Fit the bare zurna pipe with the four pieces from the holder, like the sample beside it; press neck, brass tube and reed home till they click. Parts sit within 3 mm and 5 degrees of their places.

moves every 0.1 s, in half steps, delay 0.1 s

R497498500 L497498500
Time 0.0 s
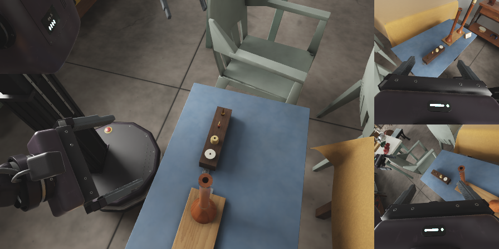C558 R471591296559559555542536416110e351550273 L497613424528553420407495464110e411584515

B500495495
B500483483
B500470470
B501464465
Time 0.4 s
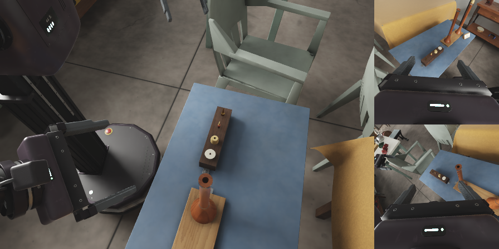C558 R467590290561560552539535415110e349550271 L498613417525552419406494467110e414584511

B501468468
B500480481
hold
hold
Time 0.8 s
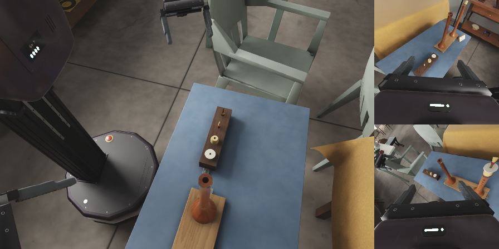C558 R458592267565559549532537413110e338550262 L499613392519554418403495474110e424584495

hold
hold
hold
hold
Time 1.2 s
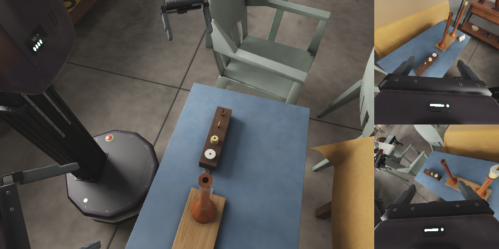C558 R459591273564560548532535412110e338550262 L499613397519552417404494474110e423584496

hold
hold
hold
hold
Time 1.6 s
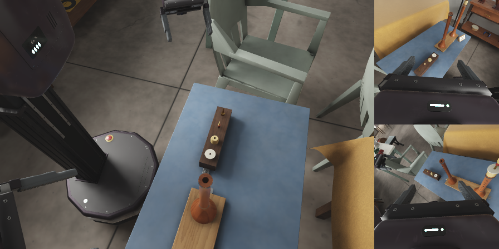C558 R458591271564559548532536412110e338550262 L499613395519553417404495474110e424584495

L502516487502498501460
L507538473504496501460e526498495
L516556462509494502460e538540479
L518572451510490503500e544576460
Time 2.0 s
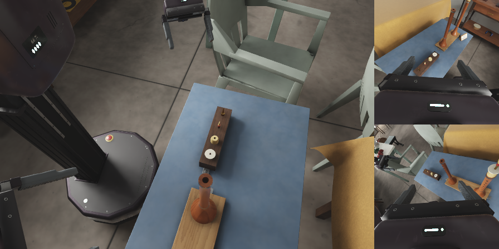C558 R459591271564559548532536412110e338550262 L501619392521555419404495472110e426583495

L519582444515490503500
L520588443516488505460
L521588441518488503462
L518588441518488503500
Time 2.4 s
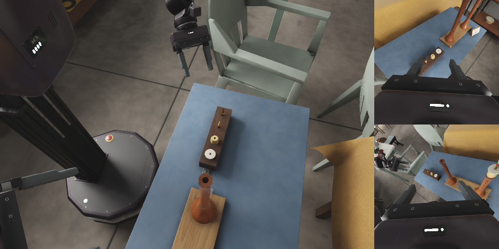C558 R459591271564560548532536412110e338550262 L506638379525564427407495464060e436600484

L519588444516486505500
L520590445516486505500
L524590448516488505500
L525588449516488505500
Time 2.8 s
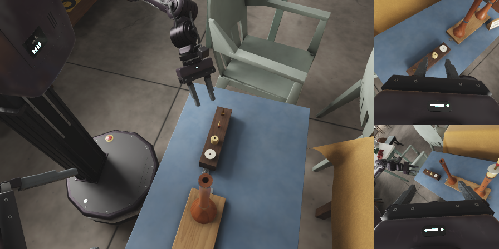C558 R459591271564560548532536412110e338550262 L510658365528574439411497455044e444613470

L526588452515488503500
L525584456510490503500e513532432
L519566467
L513546480
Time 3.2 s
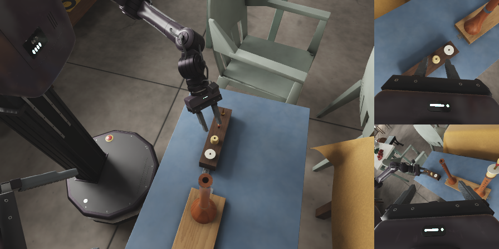C558 R459591270564560548532536412110e338550262 L516676354530580448414499449044e450620454

L508522493
hold
hold
hold
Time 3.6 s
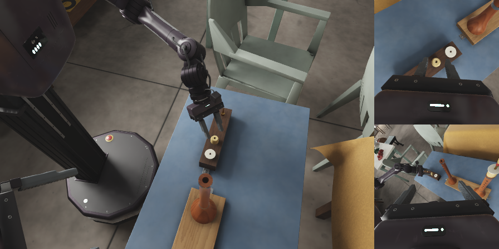C558 R459591271564559548532536412110e338550262 L518681352530580448414500449044e450622450

hold
L499500502501500498500
hold
hold
hold
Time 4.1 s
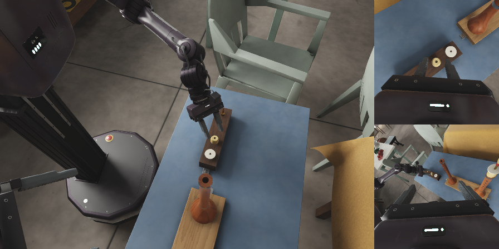C558 R459591271564559548532536412110e338550262 L518681352531580449414500449044e450622450

hold
hold
hold
L498498503
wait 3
L502516497
L504534491499500502500
L504542491
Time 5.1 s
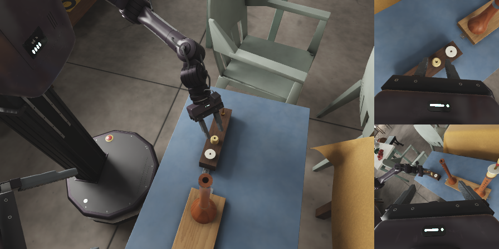C558 R458591271564559548532536412110e338550262 L518682352531580449414500449044e450622449

L502538497
L500522500
hold
hold
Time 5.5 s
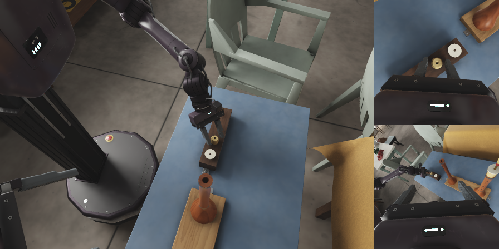C558 R459591271564559548532536412110e338550262 L519690351530580449414499449044e450623446

L498498503500500500460
L498498503500500500460
L499498502500500500460
hold
hold
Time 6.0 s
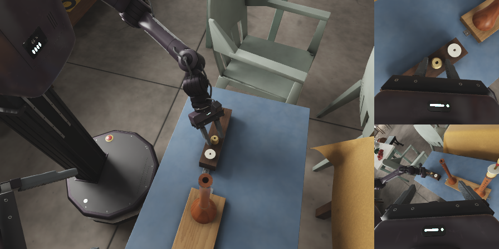C558 R459591271564559548532536412110e338550262 L518690351530580449414500449035e450623446

L499498502500500500472
hold
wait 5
L499482502
L499462502
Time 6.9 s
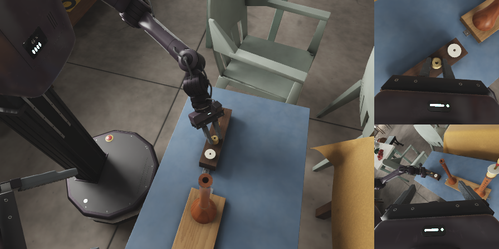C558 R459591271564559548532536412110e338550262 L519690351530580449414499449028e451623446

L499452502
L499450502
L499442504e504494505
L499434502
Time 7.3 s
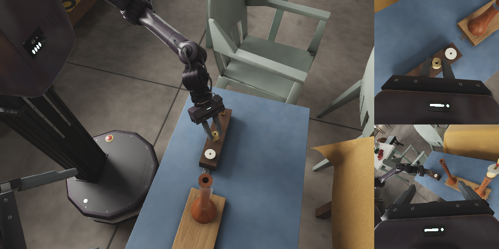C558 R459591271564559548532536412110e338550262 L518681350530580449414500449028e452621448

L496418495
L494400488
L491392478
L487394468500500500500
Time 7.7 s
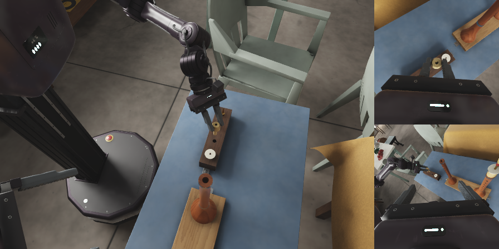C558 R459591271564559548532536412110e338550262 L518663349531580449414500448028e455619448

L484398458e540482450
L481402451e549468447
L479406445e563442455
L475410439e570420460
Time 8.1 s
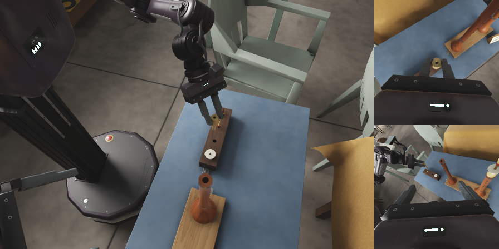C558 R459591271564559548532536412110e338550262 L515641340531580448414500448028e464613439

L474416434e566410454
L474420431e558404448
L472424427e547400443
L470430423e535400436
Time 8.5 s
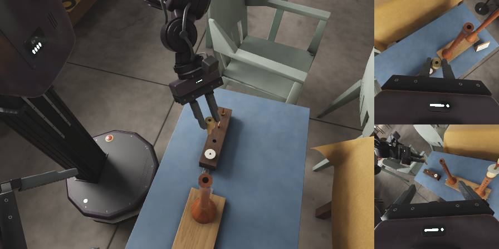C558 R459591271564559548532536412110e338550262 L509622326531580449414500448028e478594429

L467444416e523404432
L469458417e511408431
L476474435e504432448
L482488457e497468460
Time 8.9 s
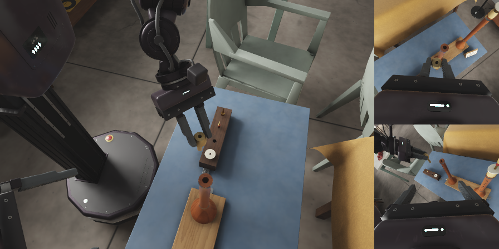C558 R459591270564559548532536412110e338550262 L503610307531580449414500448028e483572414

L490494480e497488478
L495496496
hold
hold
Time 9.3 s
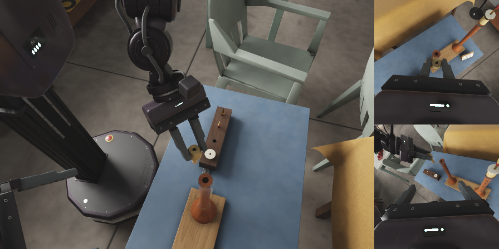C558 R459591271564559548532536412110e338549262 L501608301531580449414500448028e483568409

hold
hold
hold
hold
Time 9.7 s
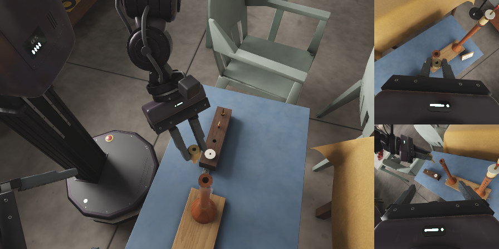C558 R459591271564559548532536412110e338550262 L500609301531580449414500448028e483568409

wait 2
L505500494
L511500481
L517500473
L519502467
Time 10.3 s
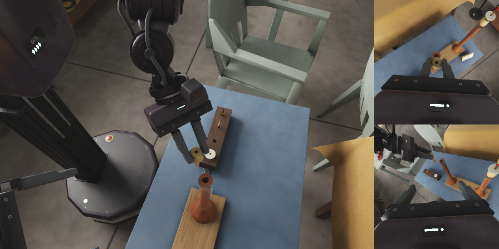C558 R459591271564559548532536412110e337549262 L502609299530580449414500448028e482567407

L517504473
L510506483
L506506492
L501510498
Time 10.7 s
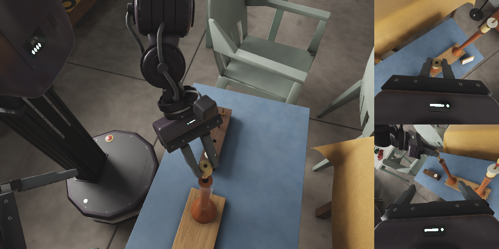C558 R459591270564559548532536412110e337549262 L506610292530580449414500449028e481566401

L499512502
L496514502
L498520503
L498526503
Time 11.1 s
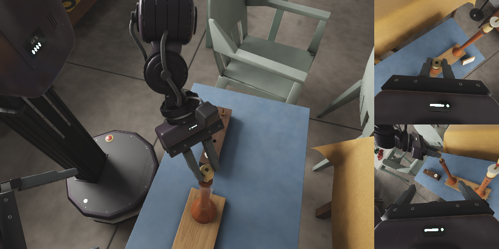C558 R459591271564559548532536412110e337550262 L506612292531580449414500448028e481568401

L498532503
L498534503
L499526502
L499518502
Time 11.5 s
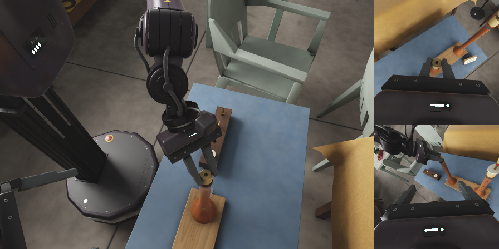C558 R459591271564559548532536412110e337550262 L506620292531580449414500449028e481571401

L498514503
L498516506
L499520504
L499524504502500501500
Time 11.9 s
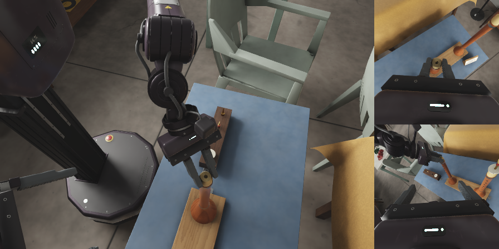C558 R458591271564559548533536412110e338549262 L506622291531579448414500448028e481573402

hold
L499524502
hold
hold
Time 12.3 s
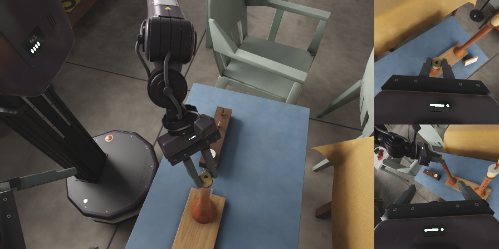C558 R458591271564559548533536412110e338549262 L506622291532579447414499448028e481573403

L499512504
L499504504505500504516
L498502503
L498502503
hold
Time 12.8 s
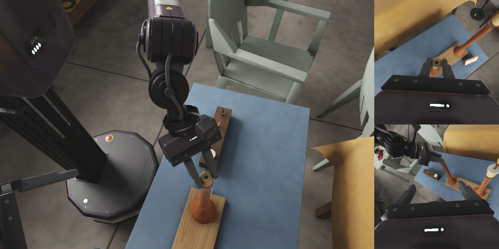C558 R459591270564559548532536412110e338550262 L506623291531580448414499448031e481573402

L498498503500500500500
hold
L495496506
L486494522
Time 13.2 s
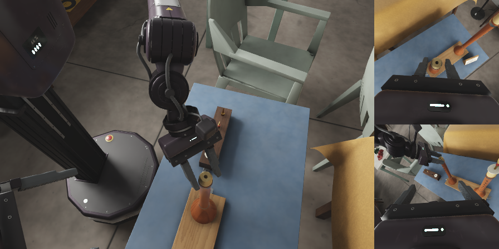C558 R459591271564559548532536412110e337550262 L506623292531580449414499448044e481573402

L476494542500500500478
L473498570
L479504592
L500518602
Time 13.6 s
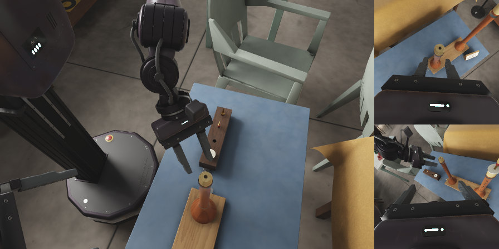C558 R459591270564559548533536413110e337550262 L502622303531580449414500448044e483574410

L521528603
L531536603
L534536599
L532536598
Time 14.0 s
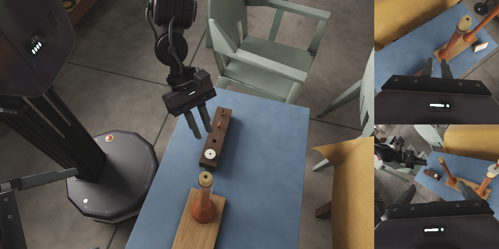C558 R459591271564559548532536412110e338550262 L507629325531580449414500448022e483579433

L531534600
L531536600
L532538598
L531546595
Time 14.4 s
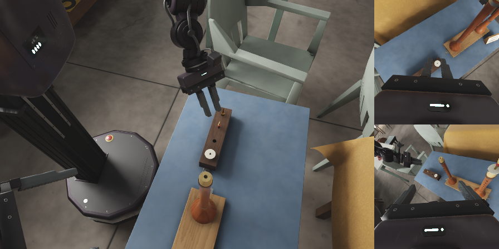C558 R458591271564559548533536412110e337549262 L515637347531580449414500448022e477582453

L532554591
L529564586
L525572578
L522580568
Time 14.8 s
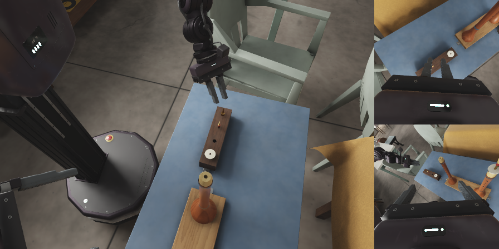C558 R459591271564559548532536412110e338549262 L522650366530580449414499448022e468584467

L520586560
L515592551
L511590538501500498500
L507572525
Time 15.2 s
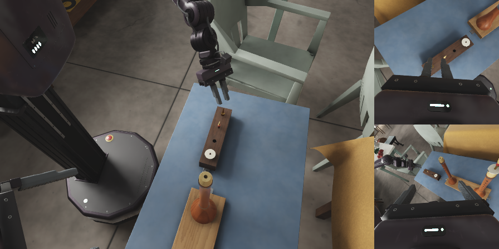C558 R459591271564559548532536412110e338549262 L526670378530580449414499448022e463589471

L504546515
L500522507
L498506503
hold
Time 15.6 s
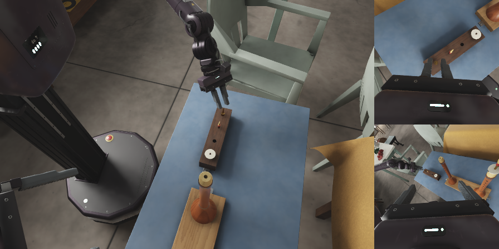C558 R459591271564559548532536412110e338549262 L527679380531580449414500448022e462593470

hold
L502516494
L506532489
L503536492
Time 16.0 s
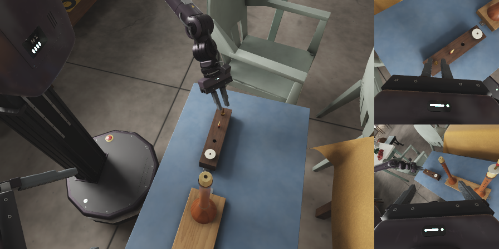C558 R458591271564559548532536412110e338549262 L527682380531580449414500449022e462594469

L502530497
L500520500502500501500
hold
hold
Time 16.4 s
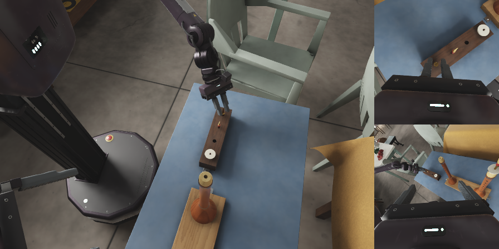C558 R459591271564559548532536412110e338549262 L528688378530581450414500449022e463597465

L498498503500500500478
hold
hold
hold
hold
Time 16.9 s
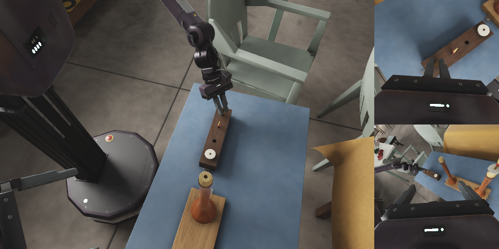C558 R459591271564559548532536412110e338549262 L528687379530581450414500449007e463597465

hold
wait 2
L499480502
L497460500
L497440500
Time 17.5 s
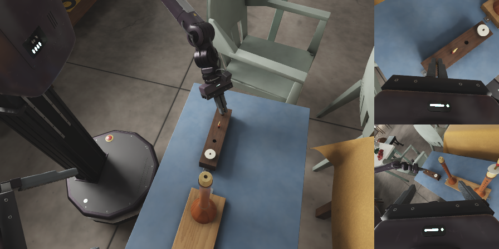C558 R459591271564559548532536412110e338549262 L528687379530581450414500449005e463596466

L498426496
L497410488
L492400477
L486400462
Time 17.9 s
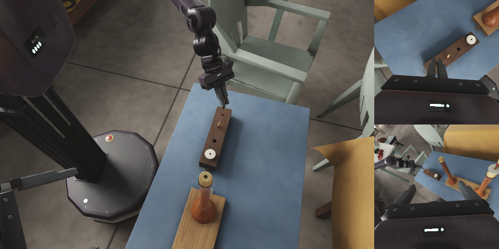C558 R459591271564559548532536412110e338549262 L528670377530581450414500448005e463590470

L482406450
L479416437
L475422429
L473428423
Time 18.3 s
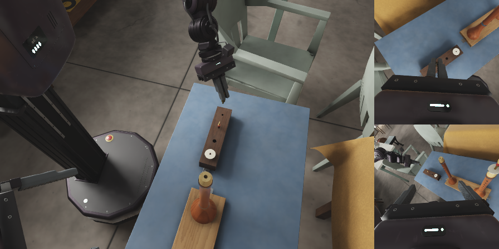C558 R459591271564559548532536412110e338549262 L524650367530581450414500448005e468585467

L472430420
L472430420e541476438
L473430423e539470434
L473432423
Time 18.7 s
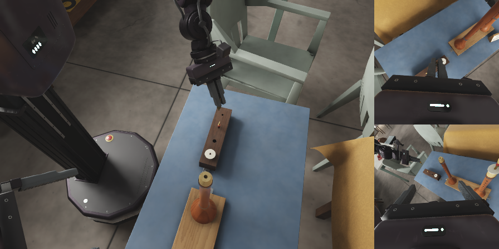C558 R459591271564559548532536412110e338550262 L518634349530581450414500448005e476581455

L472434420
L471436419
L470440416
L470444413498500499500
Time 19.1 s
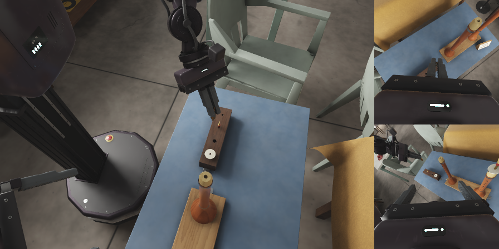C558 R459591271564559548532536412110e338550262 L512620331530581450414500448005e483574438

L469450410
L469460410
L470470413
L474482434
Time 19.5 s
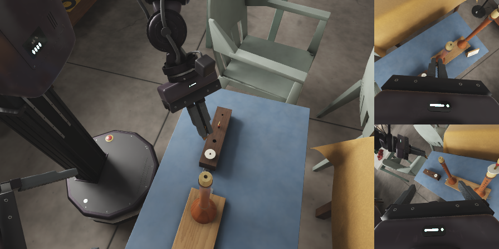C558 R459591271564559548532536412110e338550262 L506609310530581450414500448005e484567418

L482492457
L491496481
hold
L498498503
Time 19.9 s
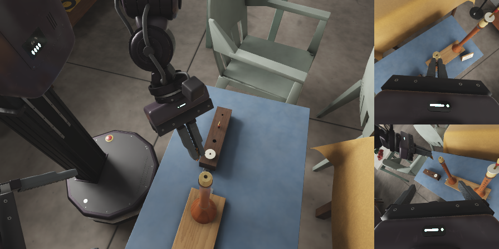C558 R458591270564559548532536412110e337550262 L502607299531581450414500448005e483564407

hold
hold
hold
hold
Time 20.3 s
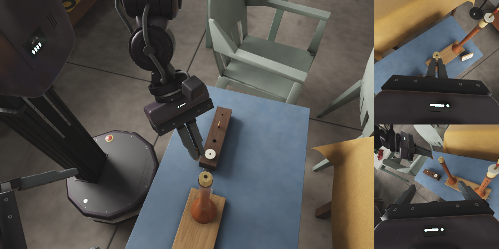C558 R459591271564559548533536412110e338550262 L502607299530581449414500448005e483564407

hold
hold
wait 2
L504498495
L509498484
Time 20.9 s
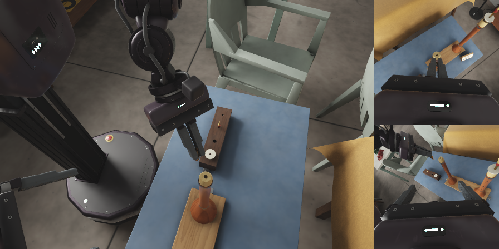C558 R459591271564559548532536412110e337550262 L502607299530581449414500448005e483564407

L512500477
L515502473
L513504480
L508506486
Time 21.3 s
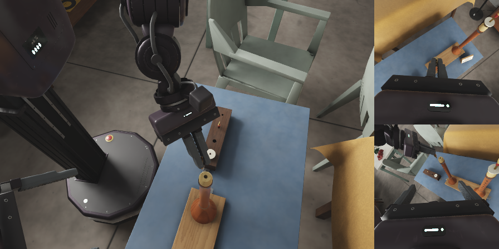C558 R459591270564559548532536412110e338550262 L505607294530581449414500449005e481563402

L505508494
L501510498
L499510502
L498512503
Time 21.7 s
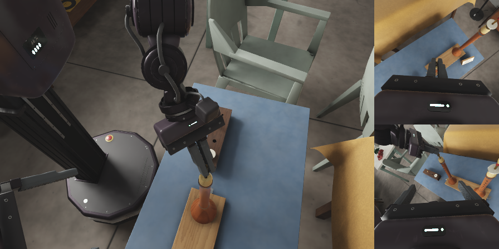C558 R459591271564559548532536412110e337550262 L506610291530581449414500449005e481564400

L498514503
L498514503
L498512503
L498512503
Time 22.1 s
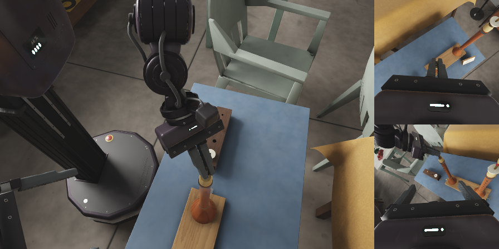C558 R459591271564559548532536412110e337550262 L506613291530581449414500448005e481565400

L499512502
L498516503
L498520503
L499524502
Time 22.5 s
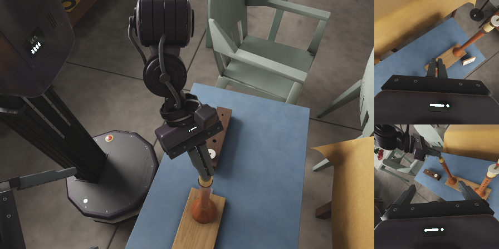C558 R458591271564559548533536412110e338550262 L506614291531580449414500448005e481566401

hold
hold
L500512503
L499502504503500502517
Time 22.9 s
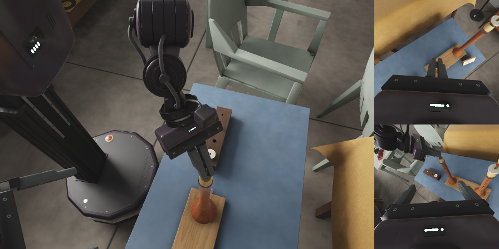C558 R458591271564559548533536412110e338550262 L506614291531580448414500448005e481566401

L498500503
L498500503
hold
hold
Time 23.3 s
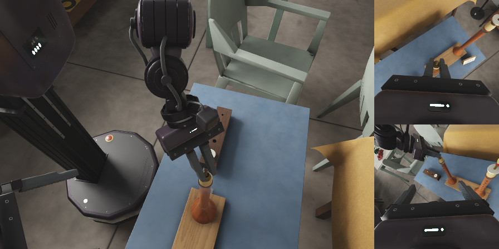C558 R459591270564559548532536412110e338550262 L506614291530581450414500448021e481566400

hold
L496498505
L487496520
L477494541500500500531
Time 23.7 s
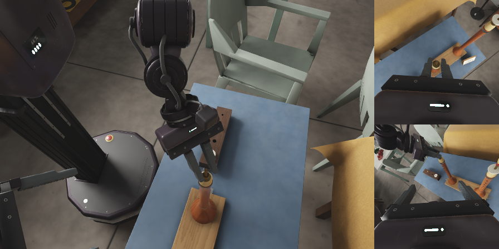C558 R458591271564559548532536412110e337550262 L506614292530581450414500448022e481566401

L471506566
L475524584
L493548584
L513570577500500500500
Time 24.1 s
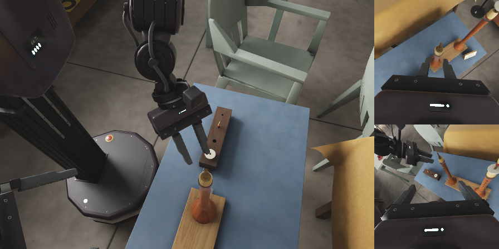C558 R458591271564559548533536413110e337550262 L502615302531581449414500448033e484569413

L520580570
L521584565
L521584563
L519588559498500499500
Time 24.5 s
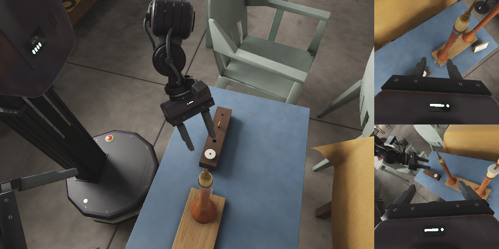C558 R459591271564559548532536412110e338550262 L506633320531581449414500448053e483579430

L515592553
L514596548
L513598540
L509600534
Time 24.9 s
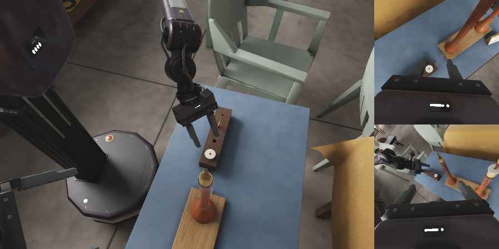C558 R458591271564559548532536412110e338550262 L510654331531580449414500448053e479588441

L507598528
L506592522
L503572517
L500548510
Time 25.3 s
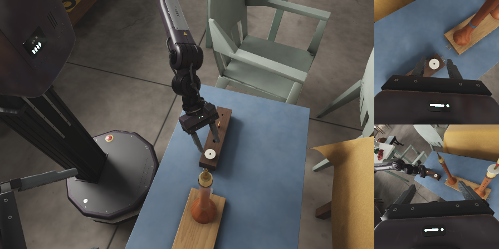C558 R459591271564559548532536412110e338550262 L512676337531580449414500448053e475596444

L499522504498500499500
hold
hold
L499498502
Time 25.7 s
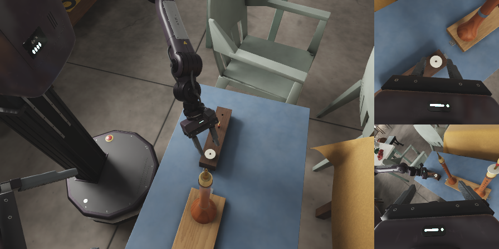C558 R459591271564559548532536412110e338550262 L512682338531580449414500448053e473598443

L500502500
L502514497
L506526492
L505532494
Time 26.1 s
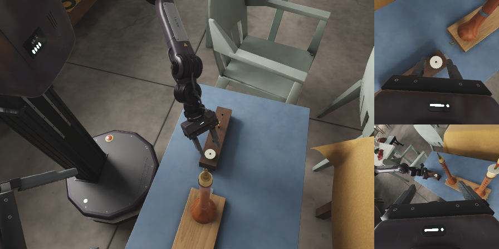C558 R459591271564559548532536412110e338550262 L513685338531580449414500448053e473599442

L501530496
L499518502
hold
hold
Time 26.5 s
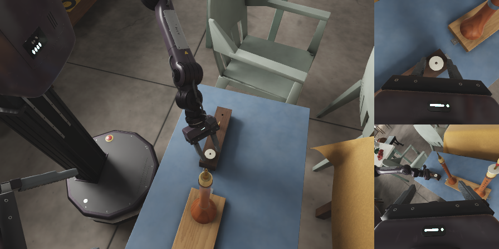C558 R459591271564559548532536412110e338550262 L513690336531580449414500448053e473602439

L499498502500500500460
L500498500500500500460
L500498500500500500460
hold
hold
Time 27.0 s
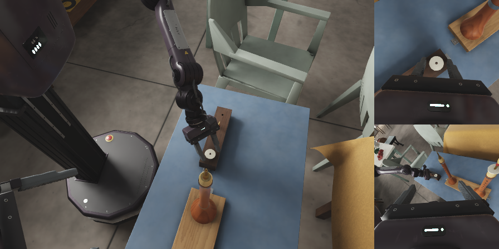C558 R459591271564559548532536412110e338550262 L514690336531580449414500448053e473602439

L498498503498500499460
L498498503498500499490
L499498502500500500490
L499498502500500500490
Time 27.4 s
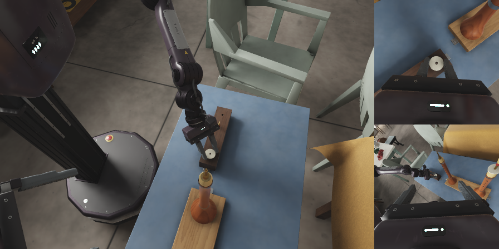C558 R459591271564559548532536412110e338550262 L514690337531580448414500448036e473602439

hold
hold
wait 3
L499478502
L499454502
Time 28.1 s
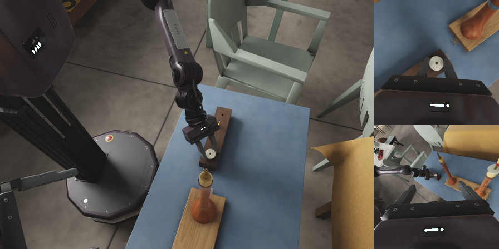C558 R459591271564559548532536412110e338550262 L514690337531580448414500448036e473602439

L498428499
L498410496
L496398492
L496396489
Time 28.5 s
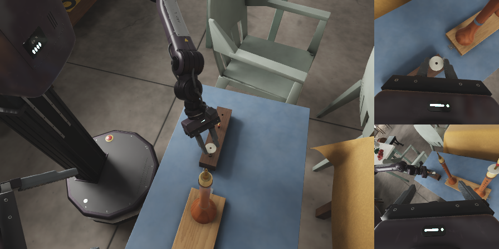C558 R459591271564559548533536412110e338550262 L513676336531579448414500448036e475596443

L493396482
L491398478
L492398474
L490400470
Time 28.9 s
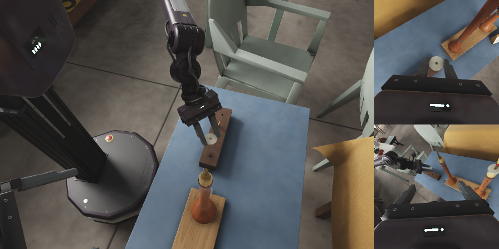C558 R459591271564559548532536412110e338550262 L512656333531580448414500448036e478588443

L488400469
L487400468
L486402462
L485408457
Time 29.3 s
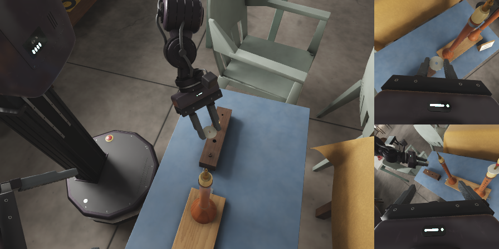C558 R459591271564559548532536412110e338550262 L510631325531580448414500448036e482579436

L484414448
L480420440
L476434432
L473450428
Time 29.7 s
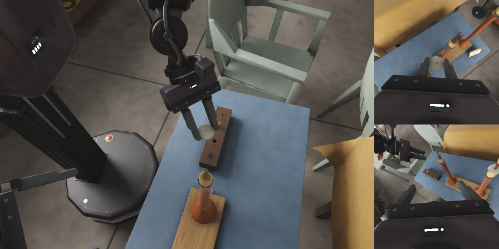C558 R459591271564559548532536412110e338550262 L507612313531580448414500448036e484569422

L480470440
L485486459
L493496482
L497498498
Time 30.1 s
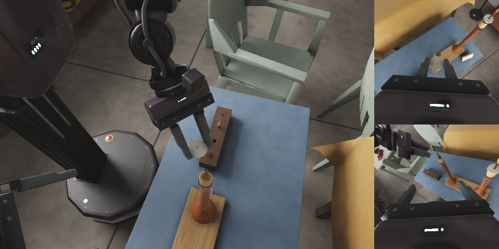C558 R458591270564559548532536412110e338550262 L502605300531580449414500448036e483563408

L498498503
hold
hold
hold
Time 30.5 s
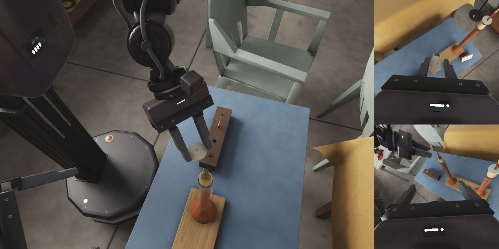C558 R459591271564559548533536412110e338550262 L502605299531580448414500448036e483563408

hold
hold
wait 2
L502498494
L508500486
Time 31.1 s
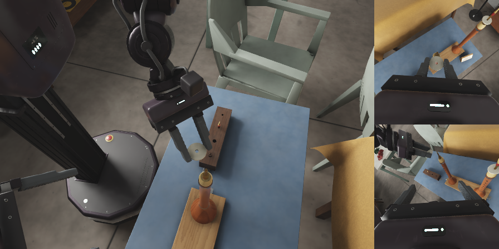C558 R459591271564559548532536412110e337550262 L502605299531580448414500448036e483563408

L514500478
L516502475
L511504478
L508506486
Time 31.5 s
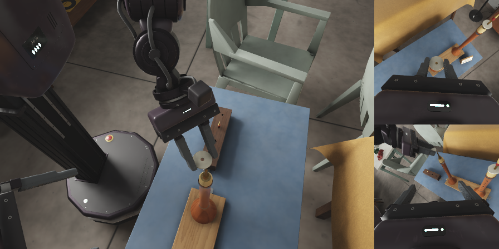C558 R459591270564559548532536412110e337550262 L505605294531580449414500448036e481562403

L504506495
L500508500
L499510502
L499510502
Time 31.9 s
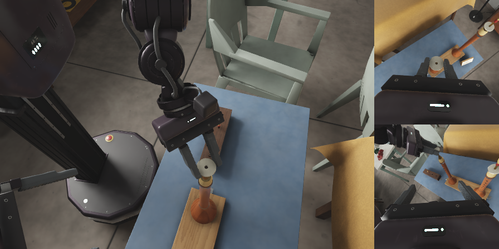C558 R459591271564559548532536412110e337550262 L506607292531580448414500448036e481562401

L498510503
L498508503
L498508503
L498510503
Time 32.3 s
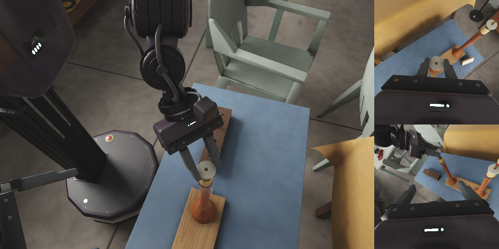C558 R459591271564559548532536412110e337550262 L506610291531580448414500448036e481564401

hold
hold
hold
hold
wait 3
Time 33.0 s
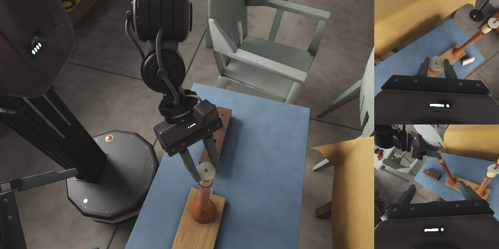C558 R459591271564559548532536412110e337550262 L506611291531580448414500448036e481565401

L498510503
L498522503
L498522503
L498516503500500500517
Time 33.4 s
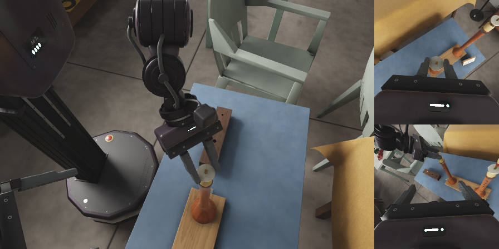C558 R459591271564559548532536412110e337550262 L506615292531580448414500448036e481566401

L498508503
hold
hold
hold
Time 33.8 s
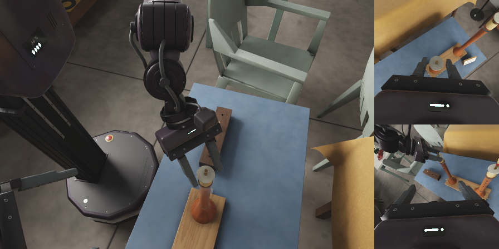C558 R459591271564559548532536412110e338550262 L506616292531580448414500448053e481567402

hold
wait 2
L487496520
L477494541500502500471
L474498565
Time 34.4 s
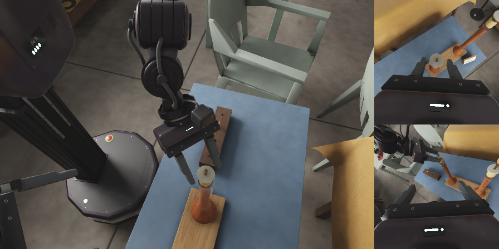C558 R459591270564559548532536412110e337550262 L505616293531580449414500448053e482567403

L477508585500504500500
L495524591500510500500
L516540589500514503500
L527548587500516503500
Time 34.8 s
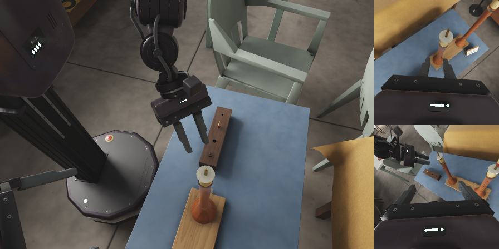C558 R458591271564559548533536412110e337550262 L502619312529580447412500453025e484571420

L529550586500516500500
L529548586500518500500
L529548586500518500500
L529550586500518500500
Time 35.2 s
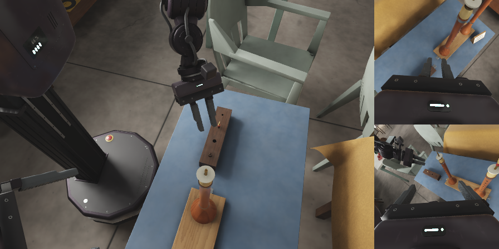C558 R459591271564559548533536412110e338550262 L509629328522580444407500463024e482577441

L527554582500520500500
L526560579500520500500
L524566575500518500500
L520572567500516500500
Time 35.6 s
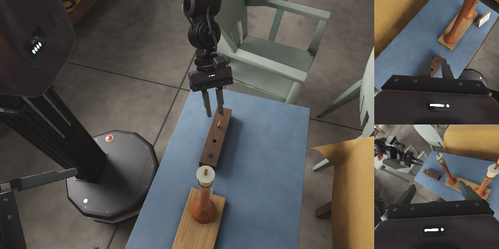C558 R459591271564559548532536412110e338550262 L515642346513580442403500477024e476581455

L518578560500516500500
L517584555500516500500
L514590548500514500500
L511590538500510500500
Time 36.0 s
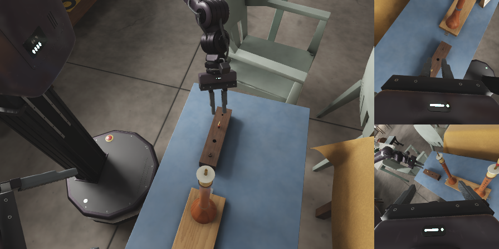C558 R459591271564559548532536412110e338550262 L520662361505580440400500491024e473585459

L509584529
L505566521501502498500
L502544514
L500520507
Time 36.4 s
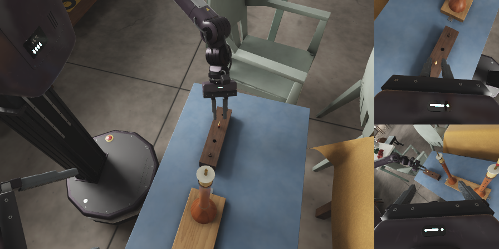C558 R459591271564559548532536412110e338550262 L522678366503580440400500495024e472591456

hold
L499498502
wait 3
L498498499
hold
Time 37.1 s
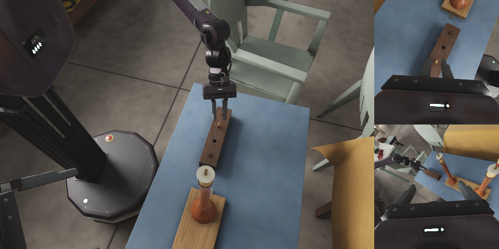C558 R459591271564559548532536412110e338550262 L523680367503580441400500495024e472592456

hold
hold
L500516497
L500532490
L499536492
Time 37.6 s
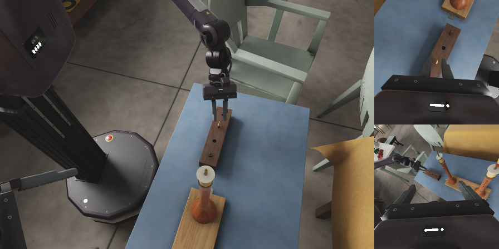C558 R459591271564559548532536412110e338550262 L523681366503580441400500495024e472592455

L500530497500498500500
L498518499
hold
hold
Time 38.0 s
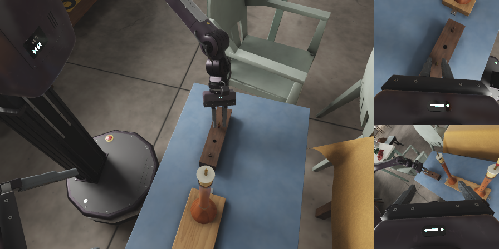C558 R459591271564559548532536412110e338550262 L523688364503580441400500495024e472595451

L499498502500500500476
hold
hold
hold
hold
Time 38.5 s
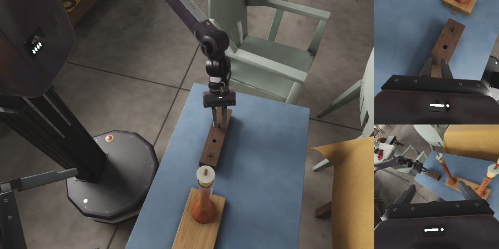C558 R459591271564559548532536412110e338550262 L523688364503581441400500494022e472596451

hold
hold
hold
L498478503
L499452502
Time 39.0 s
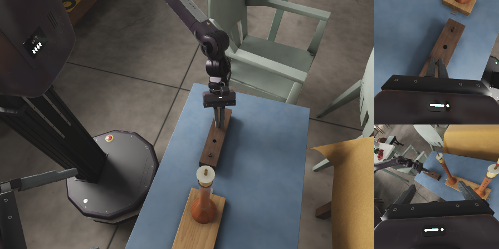C558 R459591271564559548532536412110e338550262 L523688364503581441400500495008e472595451

L497424498
L494406491
L493396480
L491396468
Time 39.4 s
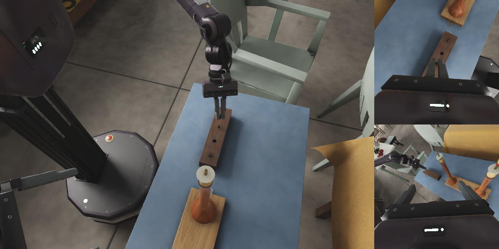C558 R459591271564559548533536412110e338550262 L522673363503580441400500494008e473589456

L488402459e518458493
L485406449e520460483
L484410441e520470473
L482414437
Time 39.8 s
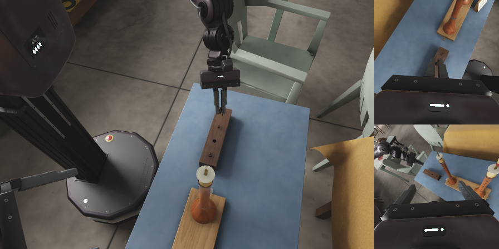C558 R459591271564559548532536412110e338550262 L520649352503581441400500494008e476580456

L480414436
L482414434
L482416434
L483418433
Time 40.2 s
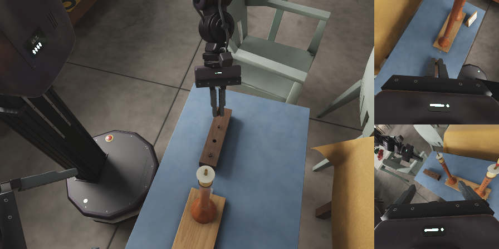C558 R459591271564559548532536412110e338550262 L516630338503581441400500494008e480574447

L481422431
L477424426
L478430422
L477436416498500499500
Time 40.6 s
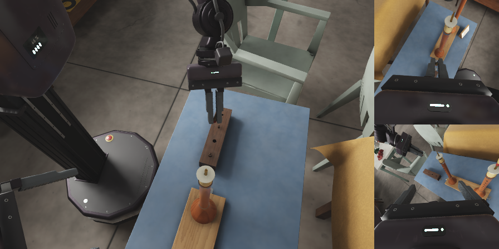C558 R459591271564559548532536412110e338550262 L511613321503581441400500495008e484566434

L476450415
L475462417
L480476433
L486490455
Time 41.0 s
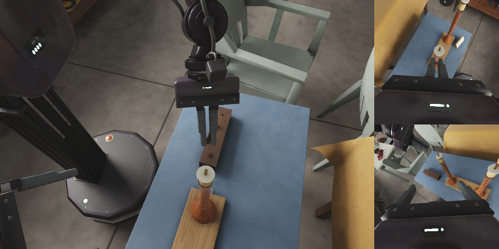C558 R459591270564559548532536412110e337550262 L506603302503581441400500495008e484559416

L493496480
hold
L499498504
hold
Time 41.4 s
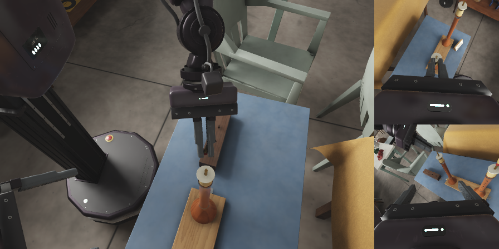C558 R459591271564559548532536412110e337550262 L505603298503580441400500494008e483557410

hold
hold
hold
hold
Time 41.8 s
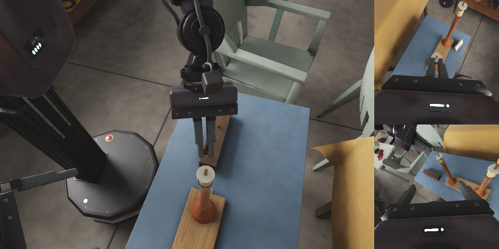C558 R459591271564559548532536412110e337550262 L505603298503580441400500494008e483557410

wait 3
L498498496
L500500487500498500500
L500500480500496500500
L499502477500496500500
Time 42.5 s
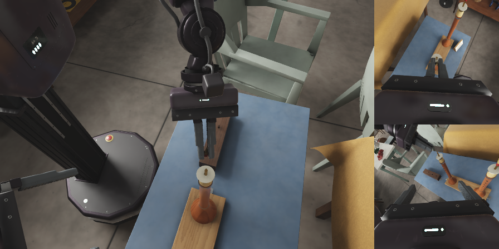C558 R459591271564559548532536412110e337550262 L505603296503580441400500494008e483557408

L497504480
L500506487498498499500
L499508494
L499510502
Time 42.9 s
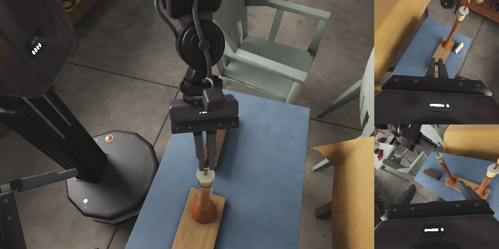C558 R459591270564559548532536412110e337550262 L505604291504580441400500492008e481557404

L498510503
L498508503
L498508503
L498510503
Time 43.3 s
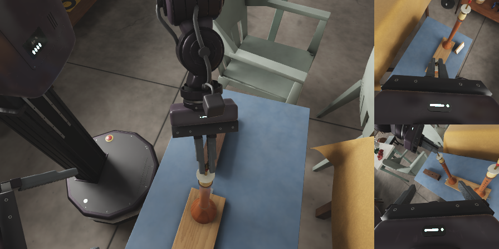C558 R459591271564559548532536412110e337550262 L506607291505580440400500492008e482559404

L498512503
L498512503
L498518503
L498522503
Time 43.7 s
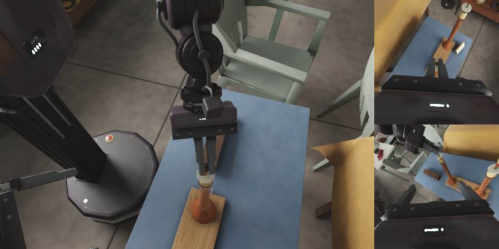C558 R458591271564559548532536412110e337550262 L506608291505580440400500492007e482560404

L499522504
L499522504
hold
hold
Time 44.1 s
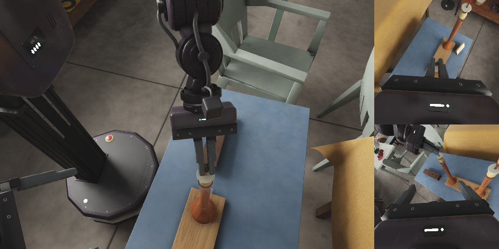C558 R458591271564559548533536412110e338550262 L506609291505579439400500492008e482560404

L498510503
L498502503
L498496503
L498492503
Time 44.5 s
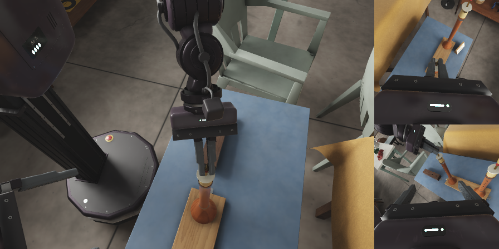C558 R459591270564559548532536412110e338550262 L506609291505580440400500492007e482560404

hold
hold
hold
hold
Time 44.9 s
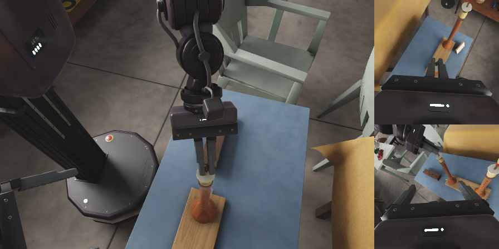C558 R459591271564559548532536412110e337550262 L506608291505580440400500492007e482559404

hold
L498500503
L498504503500500500517
hold
hold
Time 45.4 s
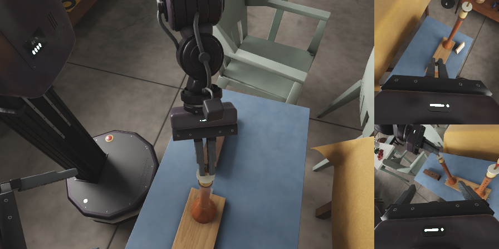C558 R459591271564559548532536412110e337550262 L506609291505580440400500492007e482560404

L498500503
hold
hold
L498498506500500500540
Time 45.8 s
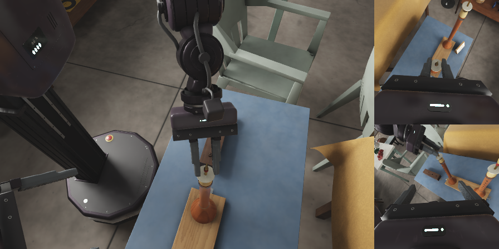C558 R459591271564559548532536412110e337550262 L506609291505580440400500492024e482560404

L497494525500500500540
L494488548500500500540
L490478574500500500540
L488466593500500500540
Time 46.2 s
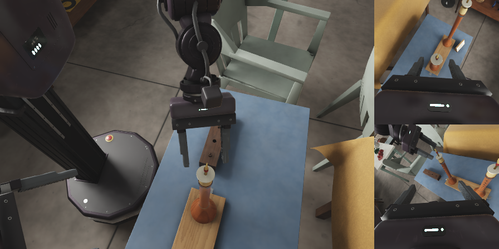C558 R459591270564559548533536413110e337550262 L505607298505580441400500492064e483560409

L489458599500500500540
L489458592
L490466570
L494476545
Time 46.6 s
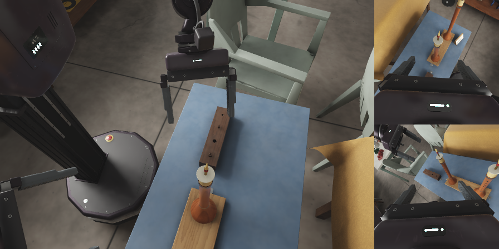C558 R459591271564559548533536412110e337550262 L504599318506580440400500491110e484559428

L496488522
L497496508
hold
L498498503
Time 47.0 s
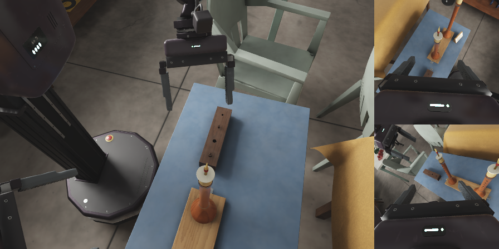C558 R459591270564559548532536412110e338550262 L503597322505580441400500491110e484558433

hold
hold
L498498503
hold
L498498503
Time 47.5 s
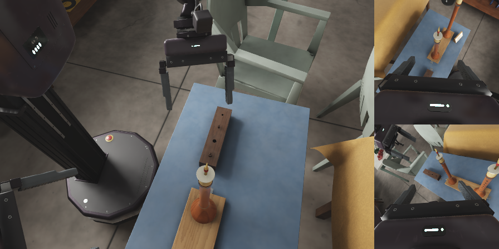C558 R459591271564559548532536412110e338550262 L503597322505580441400500491110e484558433

hold
hold
hold
hold
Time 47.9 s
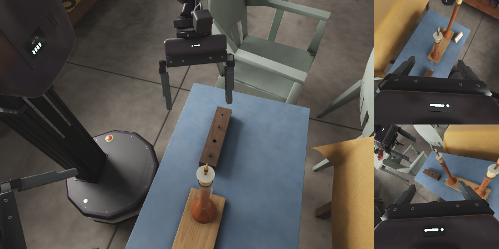C558 R459591271564559548532536412110e337550262 L503597322505580441400500491110e484558434

done
